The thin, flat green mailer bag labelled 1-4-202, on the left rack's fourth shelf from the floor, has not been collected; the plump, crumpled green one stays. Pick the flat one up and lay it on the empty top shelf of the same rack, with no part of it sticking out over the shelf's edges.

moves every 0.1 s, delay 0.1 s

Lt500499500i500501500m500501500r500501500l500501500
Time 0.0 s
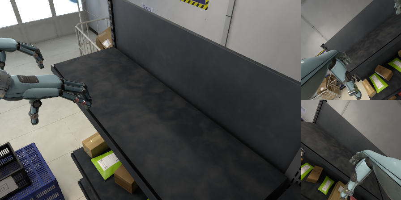C538 R438604379500600500582500558108t516523626i525655627m507655627r489656622l472656603e422608302 L385611442500600500419500442108t516477626i525345627m507345627r489344622l472344603e312626422

L498507502501500499500t500492502i500512500m500512500r500512500l500507503
L494518506502500498500t500490502i500512500l500512503
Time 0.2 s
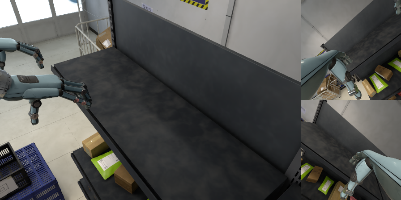C538 R438604379500600500582500558108t516523626i525655627m507655627r489656622l472656603e422608302 L385611442500600500419500442108t516476626i525346627m506346627r489345622l472346604e312626422

L489529511502501496500t500490500i500512500m500512500r500512500l500514501
L486538516503501495500t500488500i500512500m500512500r500512500l500511500
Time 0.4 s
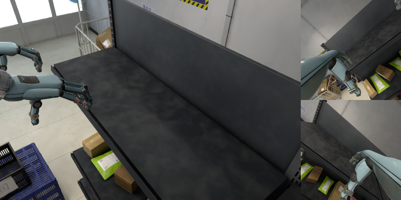C538 R439604379500600500582500558108t516523626i525655627m507655627r489656622l472656603e422608302 L384616443502600502418503442096t516469628i525356627m506356627r489355622l472355607e308630425

L485545518504501495500t500490500i500511500m500511500r500511500l500504499
L485547517504501494500i500505500m500505500r500505500l500503500
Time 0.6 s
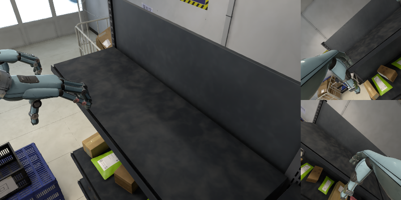C538 R438604379500600500582500558108t516523626i525655627m507655627r489656622l472656603e422608302 L380626447507600505418508443083t516464629i525364627m506364627r489363622l472363607e302639431

L486547516503501495500t500494499i500502500m500503500r500502500
L486546516503501495500t500498499i500501500r500501500l500502500
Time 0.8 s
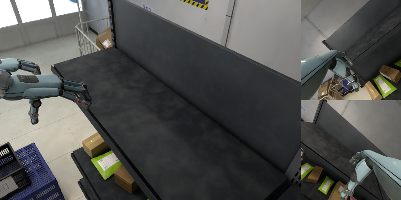C538 R438604380500600500582500558108t516523626i525655627m507655627r489656622l472656603e422608302 L377636452512599508419515444075t516458628i525367627m506367627r489367622l472364606e296651437

L488547516503501495500t500497500e486559512
L490548516503501496500t500501500i500501500
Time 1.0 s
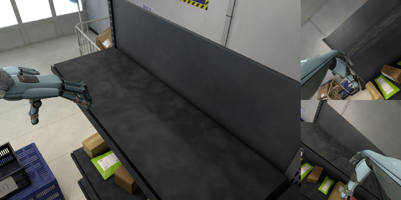C538 R438604379500600500582500558108t516523626i525655627m507655627r489656622l472656603e422608302 L375647455517598511419520445072t516457628i525368627m506368627r489367622l472365606e292665442

L491549514503502497500t500497500i500503500m500501500
L494550513502502497500t500501500i500501500m501500500
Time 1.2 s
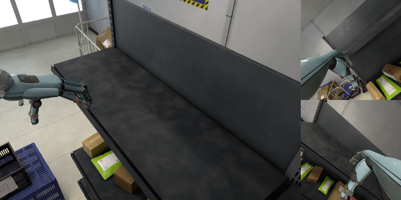C538 R438604379500600500582500558108t516523626i525655627m507655627r489656622l472656603e422607302 L373658459520597513419524446071t516456628i525369627m506369627r489367622l472365606e289679443

L498550512502501497500t500497500i500502500m500501500
L500550511502501498500i500499500m500499500
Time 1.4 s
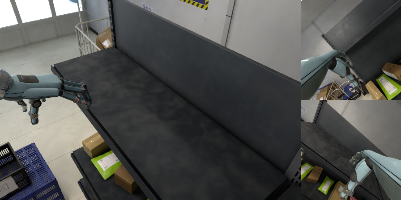C538 R438604380500600500582500558108t516523626i525655627m507655627r489656622l472656603e422607302 L372669462523596515420527447070t516456628i525370627m507369627r489367622l472365606e288693443

L502550510501501499500t500498500
L505551509501501499500
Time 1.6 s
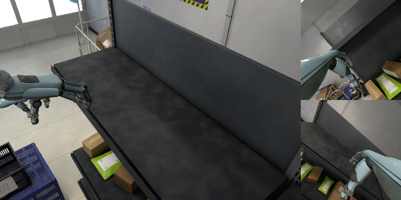C538 R438604379500600500582500558108t516523626i525655627m507655627r489656622l472656603e422607302 L372680465525596516420530448068t516454628i525370627m507369627r489367622l472365606e287706440

R500500499 L507551508501502499500i500499500
L509550507500502499500
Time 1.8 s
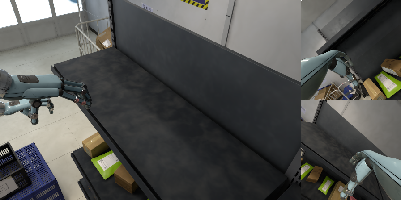C538 R438604379500600500582500558108t516523626i525655627m507655627r489656622l472656603e422607302 L373692467526595517419531450068t516454628i525369627m507368627r489367622l472365606e287717435

L512549506500501499500
L514549505
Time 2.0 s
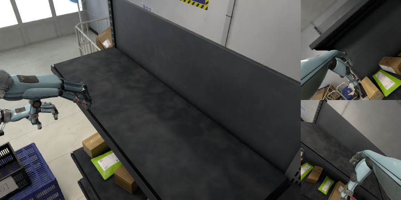C538 R438604379500600500582500558108t516523626i525655627m507655627r489656622l472656603e422607302 L376703469527595516419532451069t516454628i525369627m507368627r489367622l472365606e287727429

L516549505
L519548505501500499500
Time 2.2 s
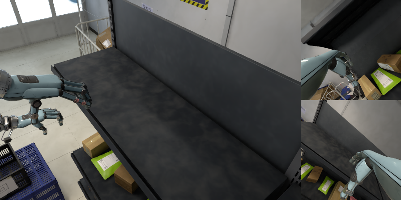C538 R438604379500600500582500558108t516523626i525655627m507655627r489656622l472656603e422607302 L379714470527595516419532451069t516454628i525369627m507368627r489367622l472365606e288734423

L521547504
L523546502
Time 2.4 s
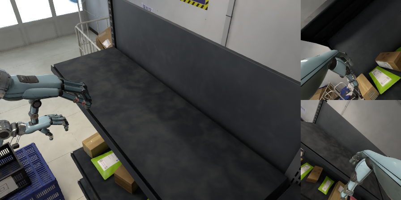C538 R438604379500600500582500558108t516523626i525655627m507655627r489656622l472656603e422607302 L384725471528594517419533451069t516454628i525369627m507368627r489367622l472365606e290741418

L525545502
L527544501500499500500
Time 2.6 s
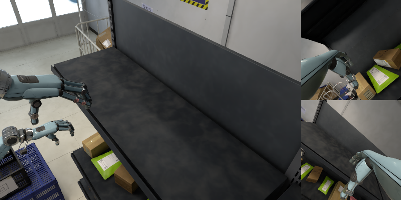C538 R438604379500600500582500558108t516523626i525655627m507655627r489656622l472656603e422607302 L389735471528594517419533451069t516454628i525369627m507368627r489367622l472365606e293746413

L529544501
L530543500500499500500
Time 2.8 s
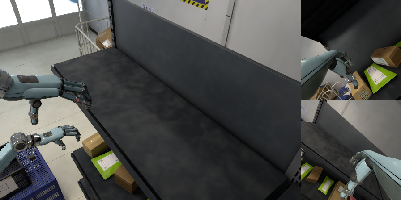C538 R438604379500600500582500558108t516523626i525655627m507655627r489656622l472656603e422607302 L395745471528595517419533451069t516454628i525369627m507368627r489367622l472365606e298750409

L530542500500498500500
L530542500e528518484
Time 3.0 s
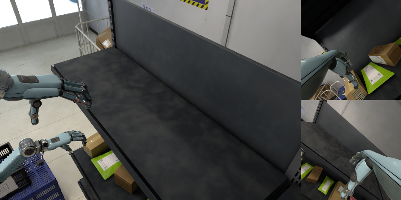C538 R438604379500600500582500558108t516523626i525655627m507655627r489656622l472656603e422607302 L404757471528595518420533450069t516454628i525369627m507368627r489367622l472365606e306756405

L530542501500499499500
L530543501
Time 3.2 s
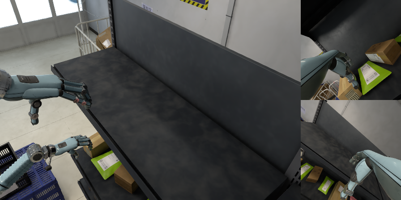C538 R438604379500600500582500558108t516523626i525655627m507655627r489656622l472656603e422607302 L409764471528594518420533449069t516454628i525369627m507368627r489367622l472365606e309758403

L529542501500498500500
L527539501
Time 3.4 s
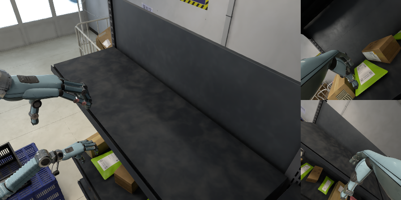C538 R438604379500600500582500558108t516523626i525655627m507655627r489656622l472656603e422608302 L415774471528594518421533449069t516454628i525369627m507368627r489367622l472365606e314761400

L522532500
L516523500501499500500
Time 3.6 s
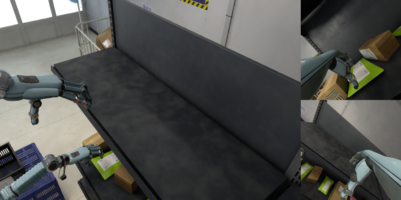C538 R438604379500600500582500558108t516523626i525655627m507655627r489656622l472656603e422608302 L421782471528594518421533448069t516454628i525369627m507368627r489367622l472365606e320763398

L508513501
L502505501
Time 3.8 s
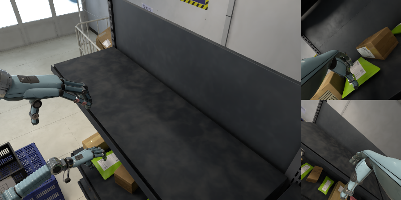C538 R439604379500600500582500558108t516523626i525655627m507655627r489656622l472656603e422608302 L425787471528594519422534448069t516454628i525369627m507368627r489367622l472365606e323763397

L500501501
hold
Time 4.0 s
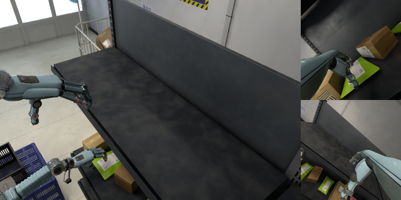C538 R438604379500600500582500558108t516523626i525655627m507655627r489656622l472656603e422608302 L425787471528594519422534448069t516454628i525369627m507368627r489367622l472365606e324764397

Lt500499500i500501500m500501500r500501500l500501500
L500504500t500495500i500505500m500505500r500505500l500505500
L500510500
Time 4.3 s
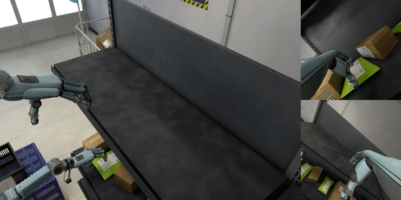C538 R438604379500600500582500558108t516523626i525655627m507655627r489656622l472656603e422608302 L425787471528594519422534448067t516453628i525369627m507369627r489368622l472366606e324764397

L500514501t500495500i500505500m500505500r500505500l500505500
L500515501t500495500i500505500m500505500r500505500l500505500
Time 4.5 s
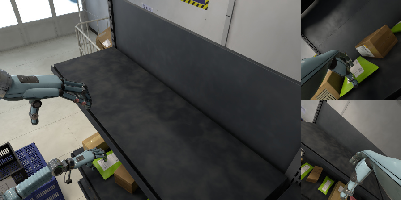C538 R438604379500600500582500558108t516523626i525655627m507655627r489656622l472656603e422608302 L425790471528594519422534448060t516449628i525373627m507373627r489372622l472370606e324764397

L500513500t500495500i500505500m500505500r500505500l500505500
L500510500t500495500i500505500m500505500r500505500l500505500
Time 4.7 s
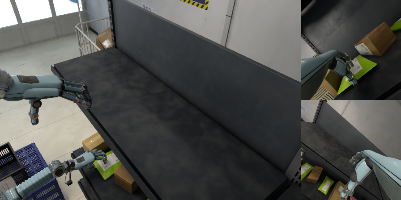C538 R438604379500600500582500558108t516523626i525655627m507655627r489656622l472656603e422608302 L425793471528594519422534448056t516447628i525375627m507375627r489374622l472372606e324764397

L501506500t500496499i500505500m500505500r500505500l500505500
L503502501t500496499i500505500m500505500r500505500l500505500
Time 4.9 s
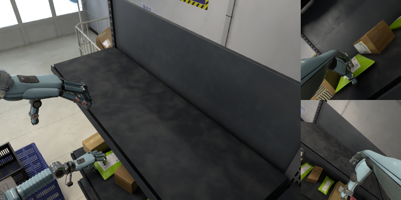C538 R438604379500600500582500558108t516523626i525655627m507655627r489656622l472656603e422608302 L425795471528594519422534448049t516444628i525379627m507378627r489377622l472376606e324763398

L503502502t500496499i500505500m500505500r500505500l500505500
L503502502t500495499i500505500m500505500r500505500l500505500
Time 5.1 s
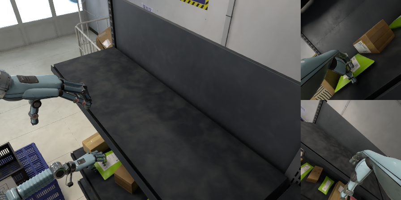C538 R438604379500600500582500558108t516523626i525655627m507655627r489656622l472656603e422608302 L425796472528594519422534448043t517441627i525382627m507381627r489381622l472379606e325763398

L503501502t500495499i500505500m500505500r500505500l500505500
L503501502t500495499i500505500m500505500r500505500l500505500
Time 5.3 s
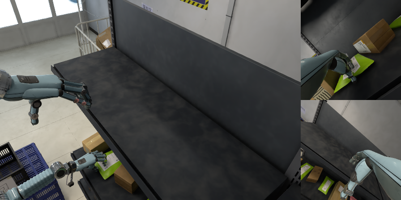C538 R438604379500600500582500558108t516523626i525655627m507655627r489656622l472656603e422608302 L426796472528594519422533448034t517436627i525386627m507385627r489385622l472383606e325763399

L503501502t499495502i500505500m500505500r500505500l500505500
L502501502t499495500i500505500m500505500r500505500l500505500
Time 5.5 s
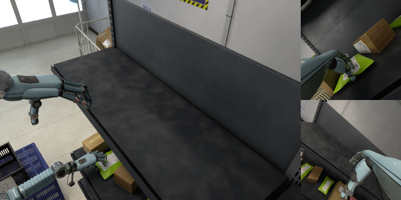C538 R438604379500600500582500558108t516523626i525655627m507655627r489656622l472656603e422608302 L427796473528594519422534448029t517433626i525389627m506387627r489387622l472385606e326763399

L502500502t500495499i500505500m500505500r500505500l500505500
L502501502t500496498i500505500m500505500r500505500l500505500
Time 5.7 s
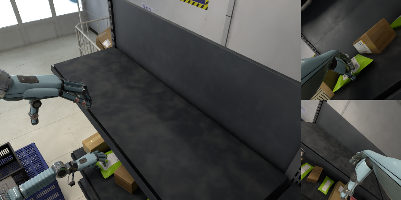C538 R438604379500600500582500558108t516523626i525655627m507655627r489656622l472656603e422608302 L427796473528594519422534448022t516430628i525392627m506391627r489390622l472389606e326763399

L502500502i500505500m500505500r500505500l500505500
L502499501i500505500m500505500r500505500l500505500
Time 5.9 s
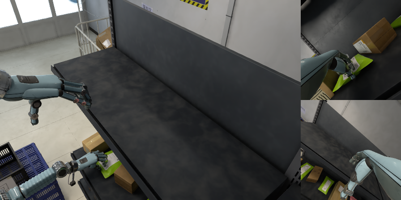C538 R438604379500600500582500558108t516523626i525655627m507655627r489656622l472656603e422608302 L428796473528594519422534448016t516427626i525395627m506394627r489394622l472392606e327763400

L502498500i500505500m500505500r500505500l500505500
L501499500i500505500m500505500r500505500l500505500
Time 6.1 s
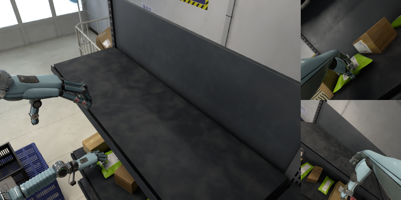C538 R438604379500600500582500558108t516523626i525655627m507655627r489656622l472656603e422608302 L428796474528594519422534448011t516425627i525398627m506397627r489397622l472395606e327763400

L501499501t500498500i500505500m500505500r500505500l501506500
Lt500495500i500505500m500505500r500505500l501506500
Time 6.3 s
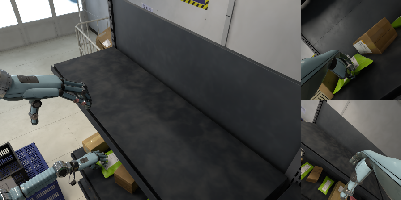C538 R438604379500600500582500558108t516523626i525655627m507655627r489656622l472656603e422608302 L429796474528594519422534448007t516425626i525402627m506401627r489401622l472399606e328763400

Li500505500m500505500r500505500l500505500
Lt500498500i500505500m500505500r500505500l500505500
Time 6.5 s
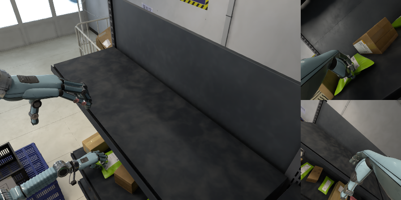C538 R438604379500600500582500558108t516523626i525655627m507655627r489656622l472656603e422608302 L429796474528594519422534448003t516423627i525404627m506404627r489403622l473403606e328763400

L500497499t500500499i500505500m500505500r500505500
L499493499500500499500t500498499i500505500m500505500
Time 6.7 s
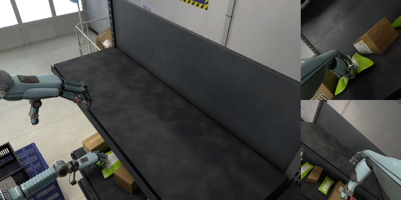C538 R438604379500600500582500558108t516523626i525655627m507655627r489656622l472656603e422608302 L429796474528594519422534448001t516423627i525406627m507405627r489406622l472406606e328763400

L498486499501500498500t501488496i499505498m500503499
L497477498502500498500t502480493i497508496m499504497
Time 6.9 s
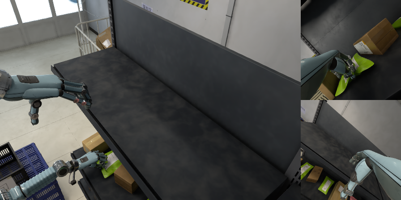C538 R438604379500600500582500558108t516523626i525655627m507655627r489656622l472656603e422608302 L429794474528594519422534448001t516425627i526408628m507407628r489409622l472407606e327763400

L497469497503500497500t502476490i496510495m499506496
L496463496503500495500t502478491m499507497
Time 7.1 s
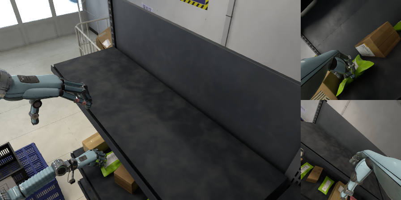C538 R438604379500600500582500558108t516523626i525655627m507655627r489656622l472656603e422608302 L428789474530593521423536448000t516422626i525408627m507406628r489410622l473407606e326763399

L495460496503500495500
L496460497503500495500i499512496e497500497
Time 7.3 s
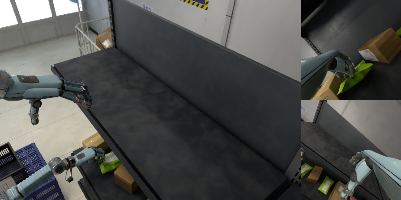C538 R438604379500600500582500558108t516523626i525655627m507655627r489656622l472656603e422608302 L427781473533592523424540449000t514421624i523407627m506405627r489410622l473407606e325763398

L497465498503500496500t504480493e499500498
L497472498502500497500e499500500
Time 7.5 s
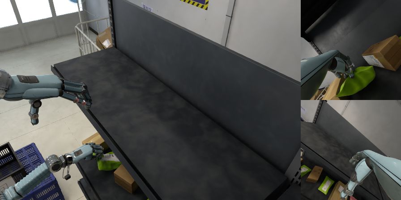C538 R438604379500600500582500558108t516523626i525655627m507655627r489656622l472656603e422607302 L426770472537589525426545450000t514420624i525408627m506404628r489410622l473407606e324763397

L498482498501501497500e499500500
L499492499e499500500
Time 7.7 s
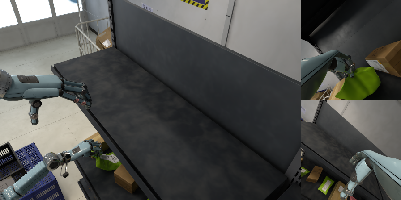C538 R438604379500600500582500558108t516523626i525655627m507655627r489656622l472656603e422608302 L426766472538588526427547450000t514419624i526408627m506404628r489410622l473407606e324763397

Le499500500
hold
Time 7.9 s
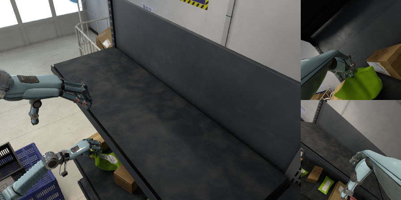C538 R438604379500600500582500558108t516523626i525655627m507655627r489656622l472656603e422608302 L426764472540588526427548451000t514419624i526408627m506404628r489410622l473407606e324763397

hold
L498487498501500499500
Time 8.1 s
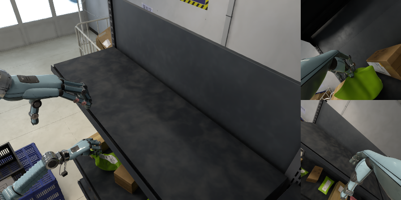C538 R438604379500600500582500558108t516523626i525655627m507655627r489656622l472656603e422608302 L426764472540588526427548451000t514419624i526408627m506404628r489410622l473407606e324763397

L496473497502500498500
L493460496502500497500
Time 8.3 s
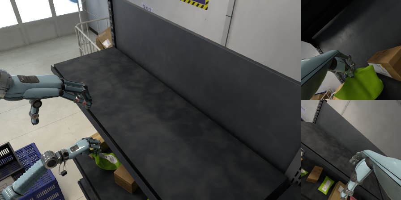C538 R439604379500600500582500558108t516523626i525655627m507655627r489656622l472656603e422608302 L425760471541587527428549452000t514419624i526408627m506404628r489410622l473407606e324763397

L491452495502500497500
L488448495502500497500
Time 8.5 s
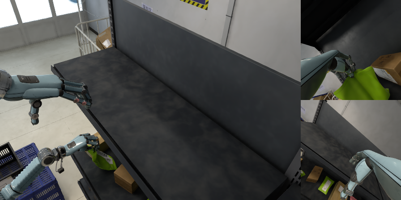C538 R438604379500600500582500558108t516523626i525655627m507655627r489656622l472656603e422608302 L424750471543586529429552452000t514419624i526408627m506404628r489410622l473407606e324763398

L486448496502501498500
L483449496501502499500
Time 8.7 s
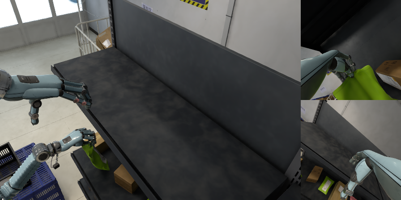C538 R438604379500600500582500558108t516523626i525655627m507655627r489656622l472656603e422608302 L421739470545584530430554453000t514419624i526408627m506403628r489410622l473407606e324762401

L480449497500502500500
L477451498499502501500
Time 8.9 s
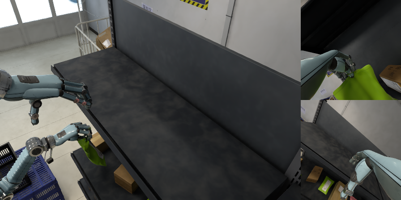C538 R438604379500600500582500558108t516523626i525655627m507655627r489656622l472656603e422608302 L417727469546584530429554455000t514419624i526408627m506403628r489410622l473407606e323760407

L475452498498503502500e493478539
L474452498498503503500e493473541
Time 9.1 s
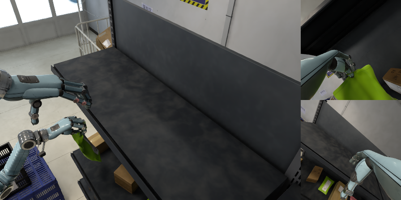C538 R438604379500600500582500558108t516523626i525655627m507655627r489656622l472656603e422607302 L410714468545585527428553455000t514419624i526408627m506403628r489410622l473407606e321754419

L473452499499503503500e491468542
L473452499499503503500
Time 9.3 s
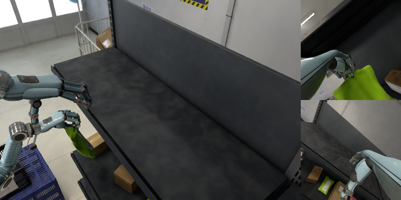C538 R438604379500600500582500558108t516523626i525655627m507655627r489656622l472656603e422608302 L404704468544586526425551457000t514419624i526408627m506403628r489410622l473407606e319747428

L473452499498503503500
L473451499498503503500
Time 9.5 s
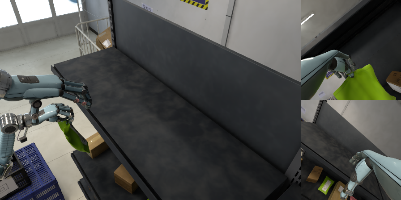C538 R438604379500600500582500558108t516523626i525655627m507655627r489656622l472656603e422608302 L399696468543587524424549458000t514419624i526408627m506403628r489410622l473407606e318743433

L474451498
L476450498499502501500
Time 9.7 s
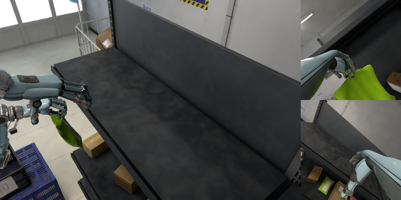C538 R438604379500600500582500558108t516523626i525655627m507655627r489656622l472656603e422608302 L393685468541588523422547459000t514418624i526408627m506403628r489410622l473407606e316733441

L478449498500502500500
L481448498501501498500e497458518
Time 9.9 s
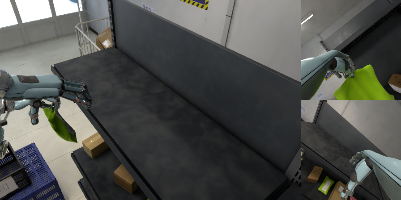C538 R438604379500600500582500558108t516523626i525655627m507655627r489656622l472656603e422608302 L387672467541588522421547460000t514418624i526408627m506403628r489410622l473407606e313718449

L483448497501501496500e500460515
L485448497502500495500
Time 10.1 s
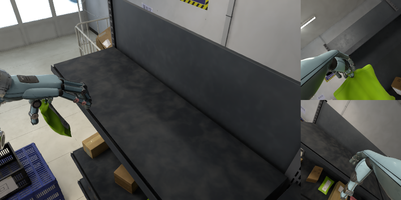C538 R438604379500600500582500558108t516523626i525655627m507655627r489656622l472656603e422607302 L384663467543588522422548461000t514418624i527408627m506403629r489410622l473407606e313714450

L488448496504499494500
L491447496505499492500
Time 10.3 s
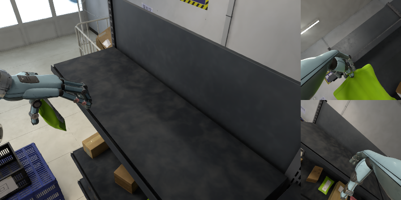C538 R438604379500600500582500558108t516523626i525655627m507655627r489656622l472656603e422608302 L381651466546585523424552461000t514418624i527408627m506403629r489410622l473407606e313705453

L494447496505499490500
L497448496506498488500
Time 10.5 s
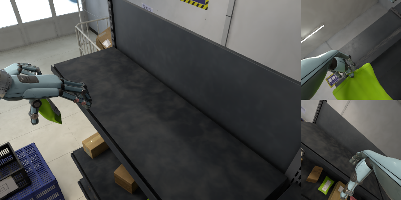C538 R438604379500600500582500558108t516523626i525655627m507655627r489656622l472656603e422608302 L379636465553580527429560463000t514418624i527408627m506403629r489410622l473407606e311693455

L500448495507497487500
L502448495508497486500
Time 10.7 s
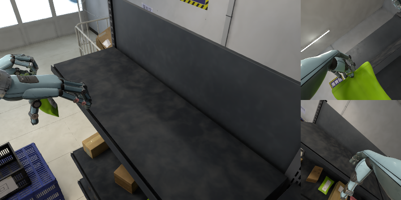C538 R438604379500600500582500558108t516523626i525655627m507655627r489656622l472656603e422608302 L379627465558575531434566465000t514418624i527408627m506403629r489410622l473407606e311690455

L503448495509497485500
L504449495509496485500
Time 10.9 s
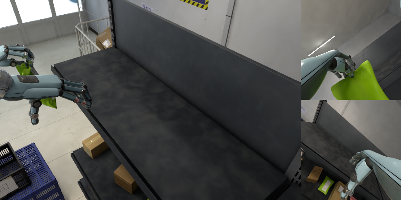C538 R438604379500600500582500558108t516523626i525655627m507655627r489656622l472656603e422608302 L380615464565567537442574467000t514418624i527408627m506403629r489410622l473407606e310684455

L506450496509496485500
L512452499509497486500
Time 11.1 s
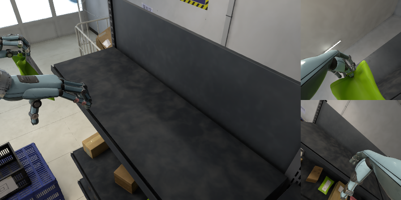C538 R438604379500600500582500558108t516523626i525655627m507655627r489656622l472656603e422608302 L381603464570557543451582470000t514418624i527408627m506403629r489410622l473407606e310679454

L520455504508497487500e500477496
L530464509507498489500
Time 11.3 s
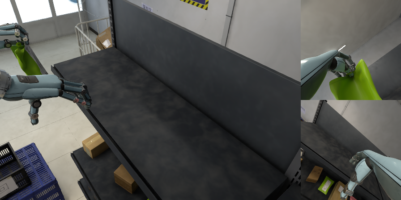C538 R438604379500600500582500558108t516523626i525655627m507655627r489656622l472656603e422608302 L385592464574548547460588474000t514418624i527408627m506403629r489410622l473407606e308673453

L537474514505498492500
L543486520e521486505
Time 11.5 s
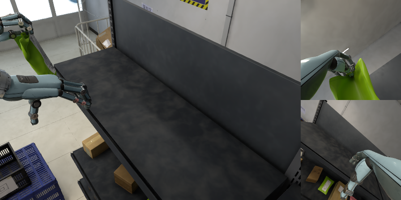C538 R438604379500600500582500558108t516523626i525655627m507655627r489656622l472656603e422608302 L392585467576541551466591477000t514418624i527408627m506402629r489410622l473407606e308667451

L547494523502500498500e542497515
L552499525501500499500e549501515
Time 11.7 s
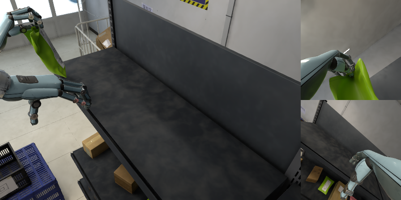C538 R438604379500600500582500558108t516523626i525655627m507655627r489656622l472656603e422608302 L401582471576539552468592478000t514418624i527408627m506402629r489410622l473407606e312663451

L553502525500500500500
L552503523500500501500
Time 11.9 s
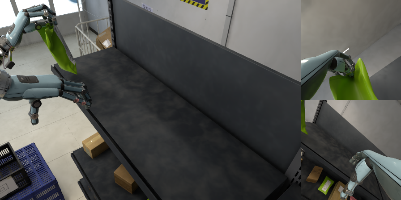C538 R438604380500600500582500558108t516523626i525655627m507655627r489656622l472656603e422608302 L412582477576539552468592478000t514418624i527408627m506402629r489410622l473407606e322662454

L551502522
L550502522500499501500
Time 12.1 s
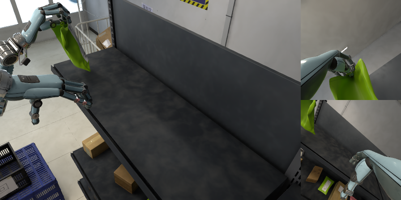C538 R438604379500600500582500558108t516523626i525655627m507655627r489656622l472656603e422608302 L426582484576540552467592477000t513418624i527408627m506402629r489410622l473407606e338662456

L550503523
L551503524500500501500
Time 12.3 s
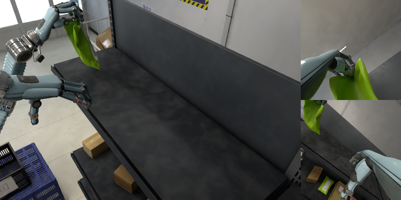C538 R438604379500600500582500558108t516523626i525655627m507655627r489656622l472656603e422608302 L436582489575541552466591476000t513417624i527408627m506402629r489410622l473407606e347661455

L551504524499500501500
L551503523499499501500
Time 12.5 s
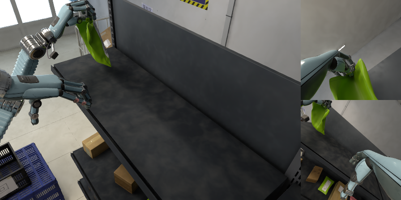C538 R438604379500600500582500558108t516523626i525655627m507655627r489656622l472656603e422608302 L445583494574543551465590476000t513418624i527408627m506402629r489410622l473407606e352660454

L549503521500499501500
L542504517500499501500
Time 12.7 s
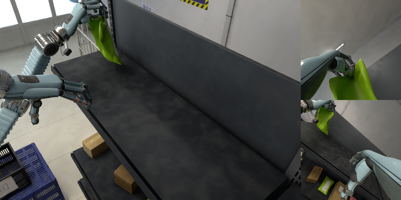C538 R438604380500600500582500558108t516523626i525655627m507655627r489656622l472656603e422608302 L455583499574544551464590475000t513418624i527408627m506402629r489410622l473407606e361657451

L532507512500499501500
L518513505499499501500
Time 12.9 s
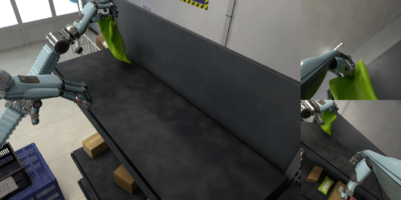C538 R439604379500600500582500558108t516523626i525655627m507655627r489656622l472656603e422608302 L465585503573545551463589474000t513418624i527408627m506402629r489410622l473407606e372651444

L505521500499500502500
L494529494498500503500e482525518
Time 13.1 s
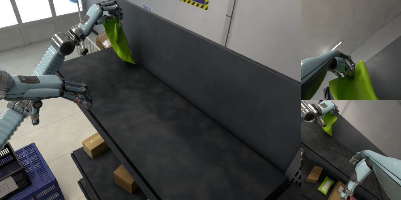C538 R439604379500600500582500558108t516523626i525655627m507655627r489656622l472656603e422608302 L467588503572546551462589473000t513418624i527408627m506402629r489410622l473407606e372652444

L485534489497500504500
L480535485497500505500
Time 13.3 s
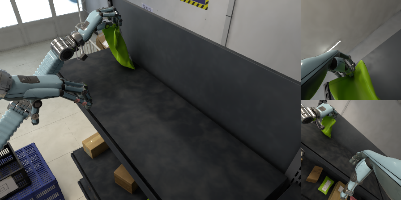C538 R439604379500600500582500558108t516523626i525655627m507655627r489656622l472656603e422608302 L464595502571549551460587471000t513418624i527408627m506402629r489410622l473407606e369658448

L479534482497501505500
L479534481496501505500
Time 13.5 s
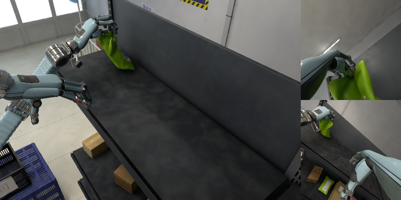C538 R438604380500600500581500558108t516523626i525655627m507655627r489656622l472656603e422608302 L458604498569552550457585469000t513417624i527408627m506402629r489410622l473407606e359667455

L478533481496501506500
L477532482495501508500
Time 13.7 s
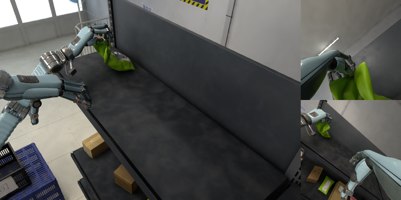C538 R438604379500600500582500558108t516523626i525655627m507655627r489656622l472656603e422608302 L454610495568555549455583468000t513417624i527408627m506402629r489410622l473407606e355670456

L477532482493501509500
L477531482492501511500
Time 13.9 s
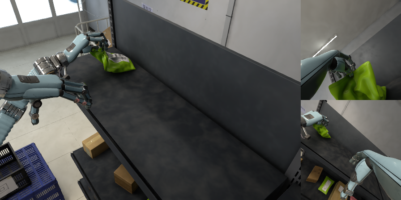C538 R438604379500600500582500558108t516523626i525655627m507655627r489656622l472656603e422608302 L448617491565560546451580465000t513417624i527408627m506402629r489410622l473407606e348673458

L477531481492500513500
L477529481491500513500
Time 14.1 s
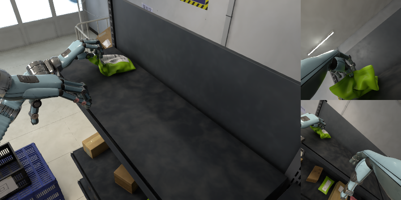C538 R438604379500600500582500558108t516523626i525655627m507655627r489656622l472656603e422608302 L443624487560568543445574461000t513417624i527408627m506402629r489410622l473407606e341674458

L478528482491501513500
L482523486492501511500
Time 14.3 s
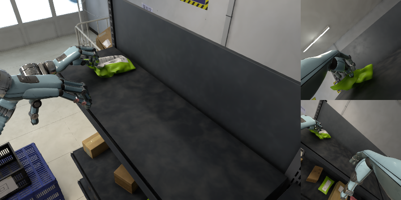C538 R438604379500600500582500558108t516523626i525655627m507655627r489656622l472656603e422608302 L436632482552577537437564456000t514417624i527408628m506402629r489409623l473407606e333672458

L487517490494500508500e485492497
L493509494e492494498
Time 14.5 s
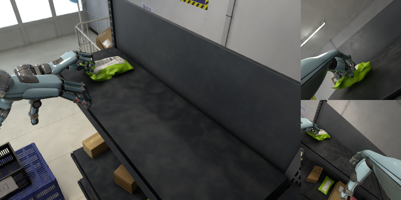C538 R438604379500600500582500558108t516523626i525655627m507655627r489656622l472656603e422608302 L433635480548580534434559453000t514417624i527408628m506402629r489409623l473407606e331672458

hold
L501501499499501501500
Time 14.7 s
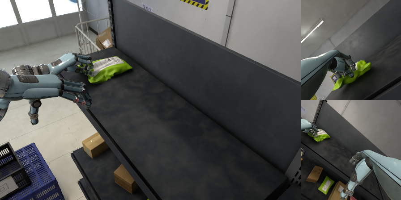C538 R438604379500600500582500558108t516523626i525655627m507655627r489656622l472656603e422608302 L432637479547582533433557452000t514418624i527408628m506402629r489409623l473407606e329670457

hold
hold
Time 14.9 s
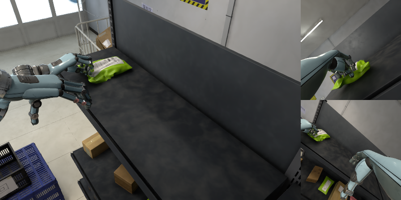C538 R438604379500600500582500558108t516523626i525655627m507655627r489656622l472656603e422607302 L432637479546582533433557452000t514417624i527408628m506402629r489409623l473407606e329671458

hold
L499499499t503488497i496508497m500508497r500498500l499497501
L499498499t502503503i499494500m501494499r500488501l499487502
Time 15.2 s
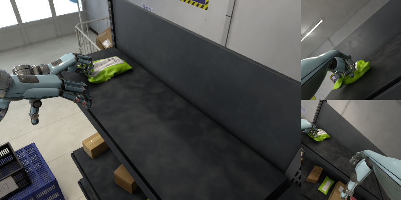C538 R438604379500600500582500558108t516523626i525655627m507655627r489656622l472656603e422608302 L432637479546582532433557452000t514418624i527408628m506402629r489409623l473407606e329670457

L499497498t502521504i501479500m501486499r500472501l498475502
L497495497t502527503i500473500m500480500l500478500
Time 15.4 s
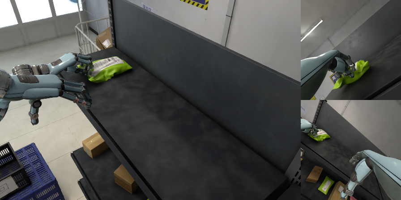C538 R438604379500600500582500558108t516523626i525655627m507655627r489656622l472656603e422608302 L432637479546582532433557452000t514418625i525406628m506401629r489405623l472403608e329670457

L493490495t501521502i500478500m500484500l500481498
L489486492t500511500i498488499m500488499r500491498l502489497
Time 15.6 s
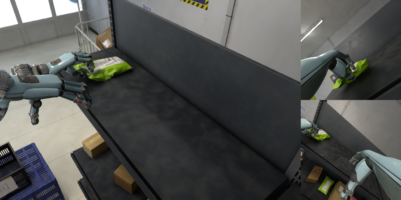C538 R438604379500600500582500558108t516523626i525655627m507655627r489656622l472656603e422608302 L431636478546582532433557452029t516434628i527388628m507389628r489385624l471384609e329670457

L485485489t499508500
L482484486t499506498
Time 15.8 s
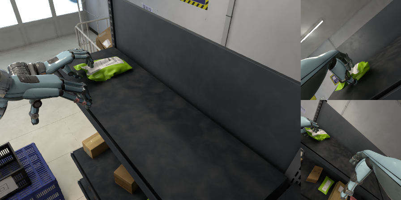C538 R438604379500600500582500558108t516523626i525655627m507655627r489656622l472656603e422608302 L429633477546582532433557452048t516444630i526378628m507380628r489380623l471376607e328668457

L476483482t501498498l500499500
L471482478
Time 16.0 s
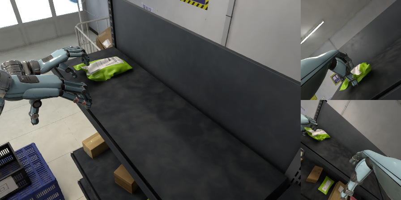C538 R438604379500600500582500558108t516523626i525655627m507655627r489656622l472656603e422608302 L425629474546582533433557452056t515449629i525376627m507377627r489376622l473374606e326666456

L468482477
L468483477t500499500
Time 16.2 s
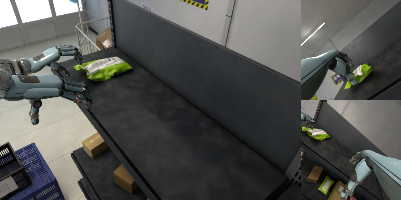C538 R439604379500600500582500558108t516523626i525655627m507655627r489656622l472656603e422608302 L419625469547582533433557453053t516447628i525376627m507377627r489376622l472373606e322664455

L469484476
L470485477
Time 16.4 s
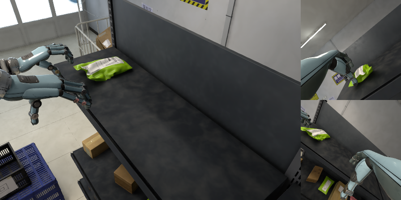C538 R438604379500600500582500558108t516523626i525655627m507655627r489656622l472656603e422607302 L409621463547582533433557453052t516445628i525376627m507377627r489376622l472373606e316660452

L475488482
L482491487
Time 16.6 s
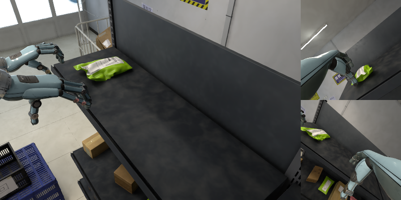C538 R438604379500600500582500558108t516523626i525655627m507655627r489656622l472656603e422607302 L403617458547582533433557453052t516446628i525376627m507377627r489376622l472373606e313659451

L491495493
hold
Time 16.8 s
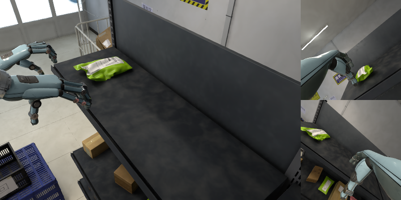C538 R438604379500600500582500558108t516523626i525655627m507655627r489656622l472656603e422608302 L400616456547582533433557453052t516446628i525376627m507377627r489376622l472373606e312658450

hold
hold
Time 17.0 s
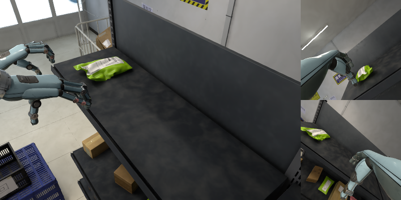C538 R438604379500600500582500558108t516523626i525655627m507655627r489656622l472656603e422608302 L399616456546582533433557453052t516446628i525376627m507377627r489376622l472373606e312658450

hold
hold
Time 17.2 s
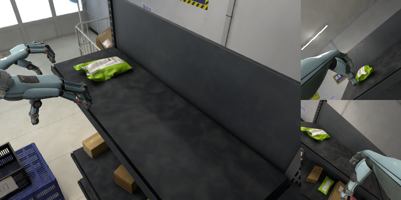C538 R439604379500600500582500558108t516523626i525655627m507655627r489656622l472656603e422608302 L400616456546582532433557453052t516446628i525376627m507377627r489376622l472373606e313658450

hold
hold
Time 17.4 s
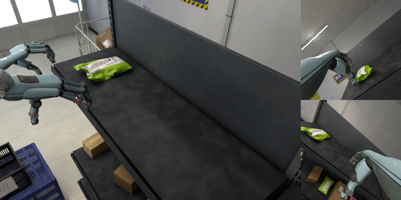C538 R438604379500600500582500558108t516523626i525655627m507655627r489656622l472656603e422608302 L399616456546582532433557453052t516446628i525376627m507377627r489376622l472373606e313658450

hold
hold
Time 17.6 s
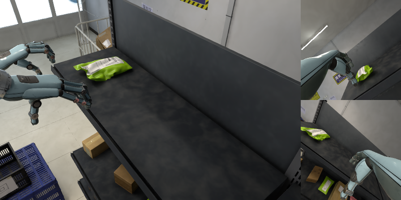C538 R438604379500600500582500558108t516523626i525655627m507655627r489656622l472656603e422608302 L399616456546582532433557452052t516446628i525376627m507377627r489376622l472373606e313658450

hold
hold
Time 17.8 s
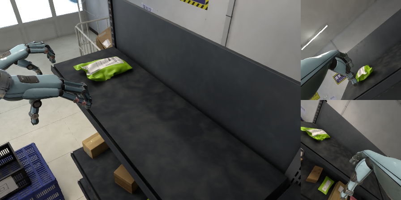C538 R438604379500600500582500558108t516523626i525655627m507655627r489656622l472656603e422608302 L400616456546582532433557452052t516446628i525376627m507377627r489376622l472373606e313658450

hold
hold
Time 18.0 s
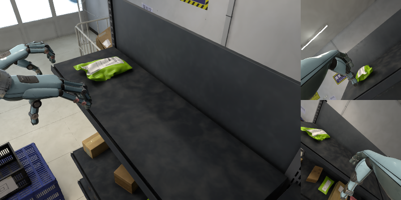C538 R438604379500600500582500558108t516523626i525655627m507655627r489656622l472656603e422608302 L400616456546582532433557452052t516446628i525376627m507377627r489376622l472373606e313658450

done
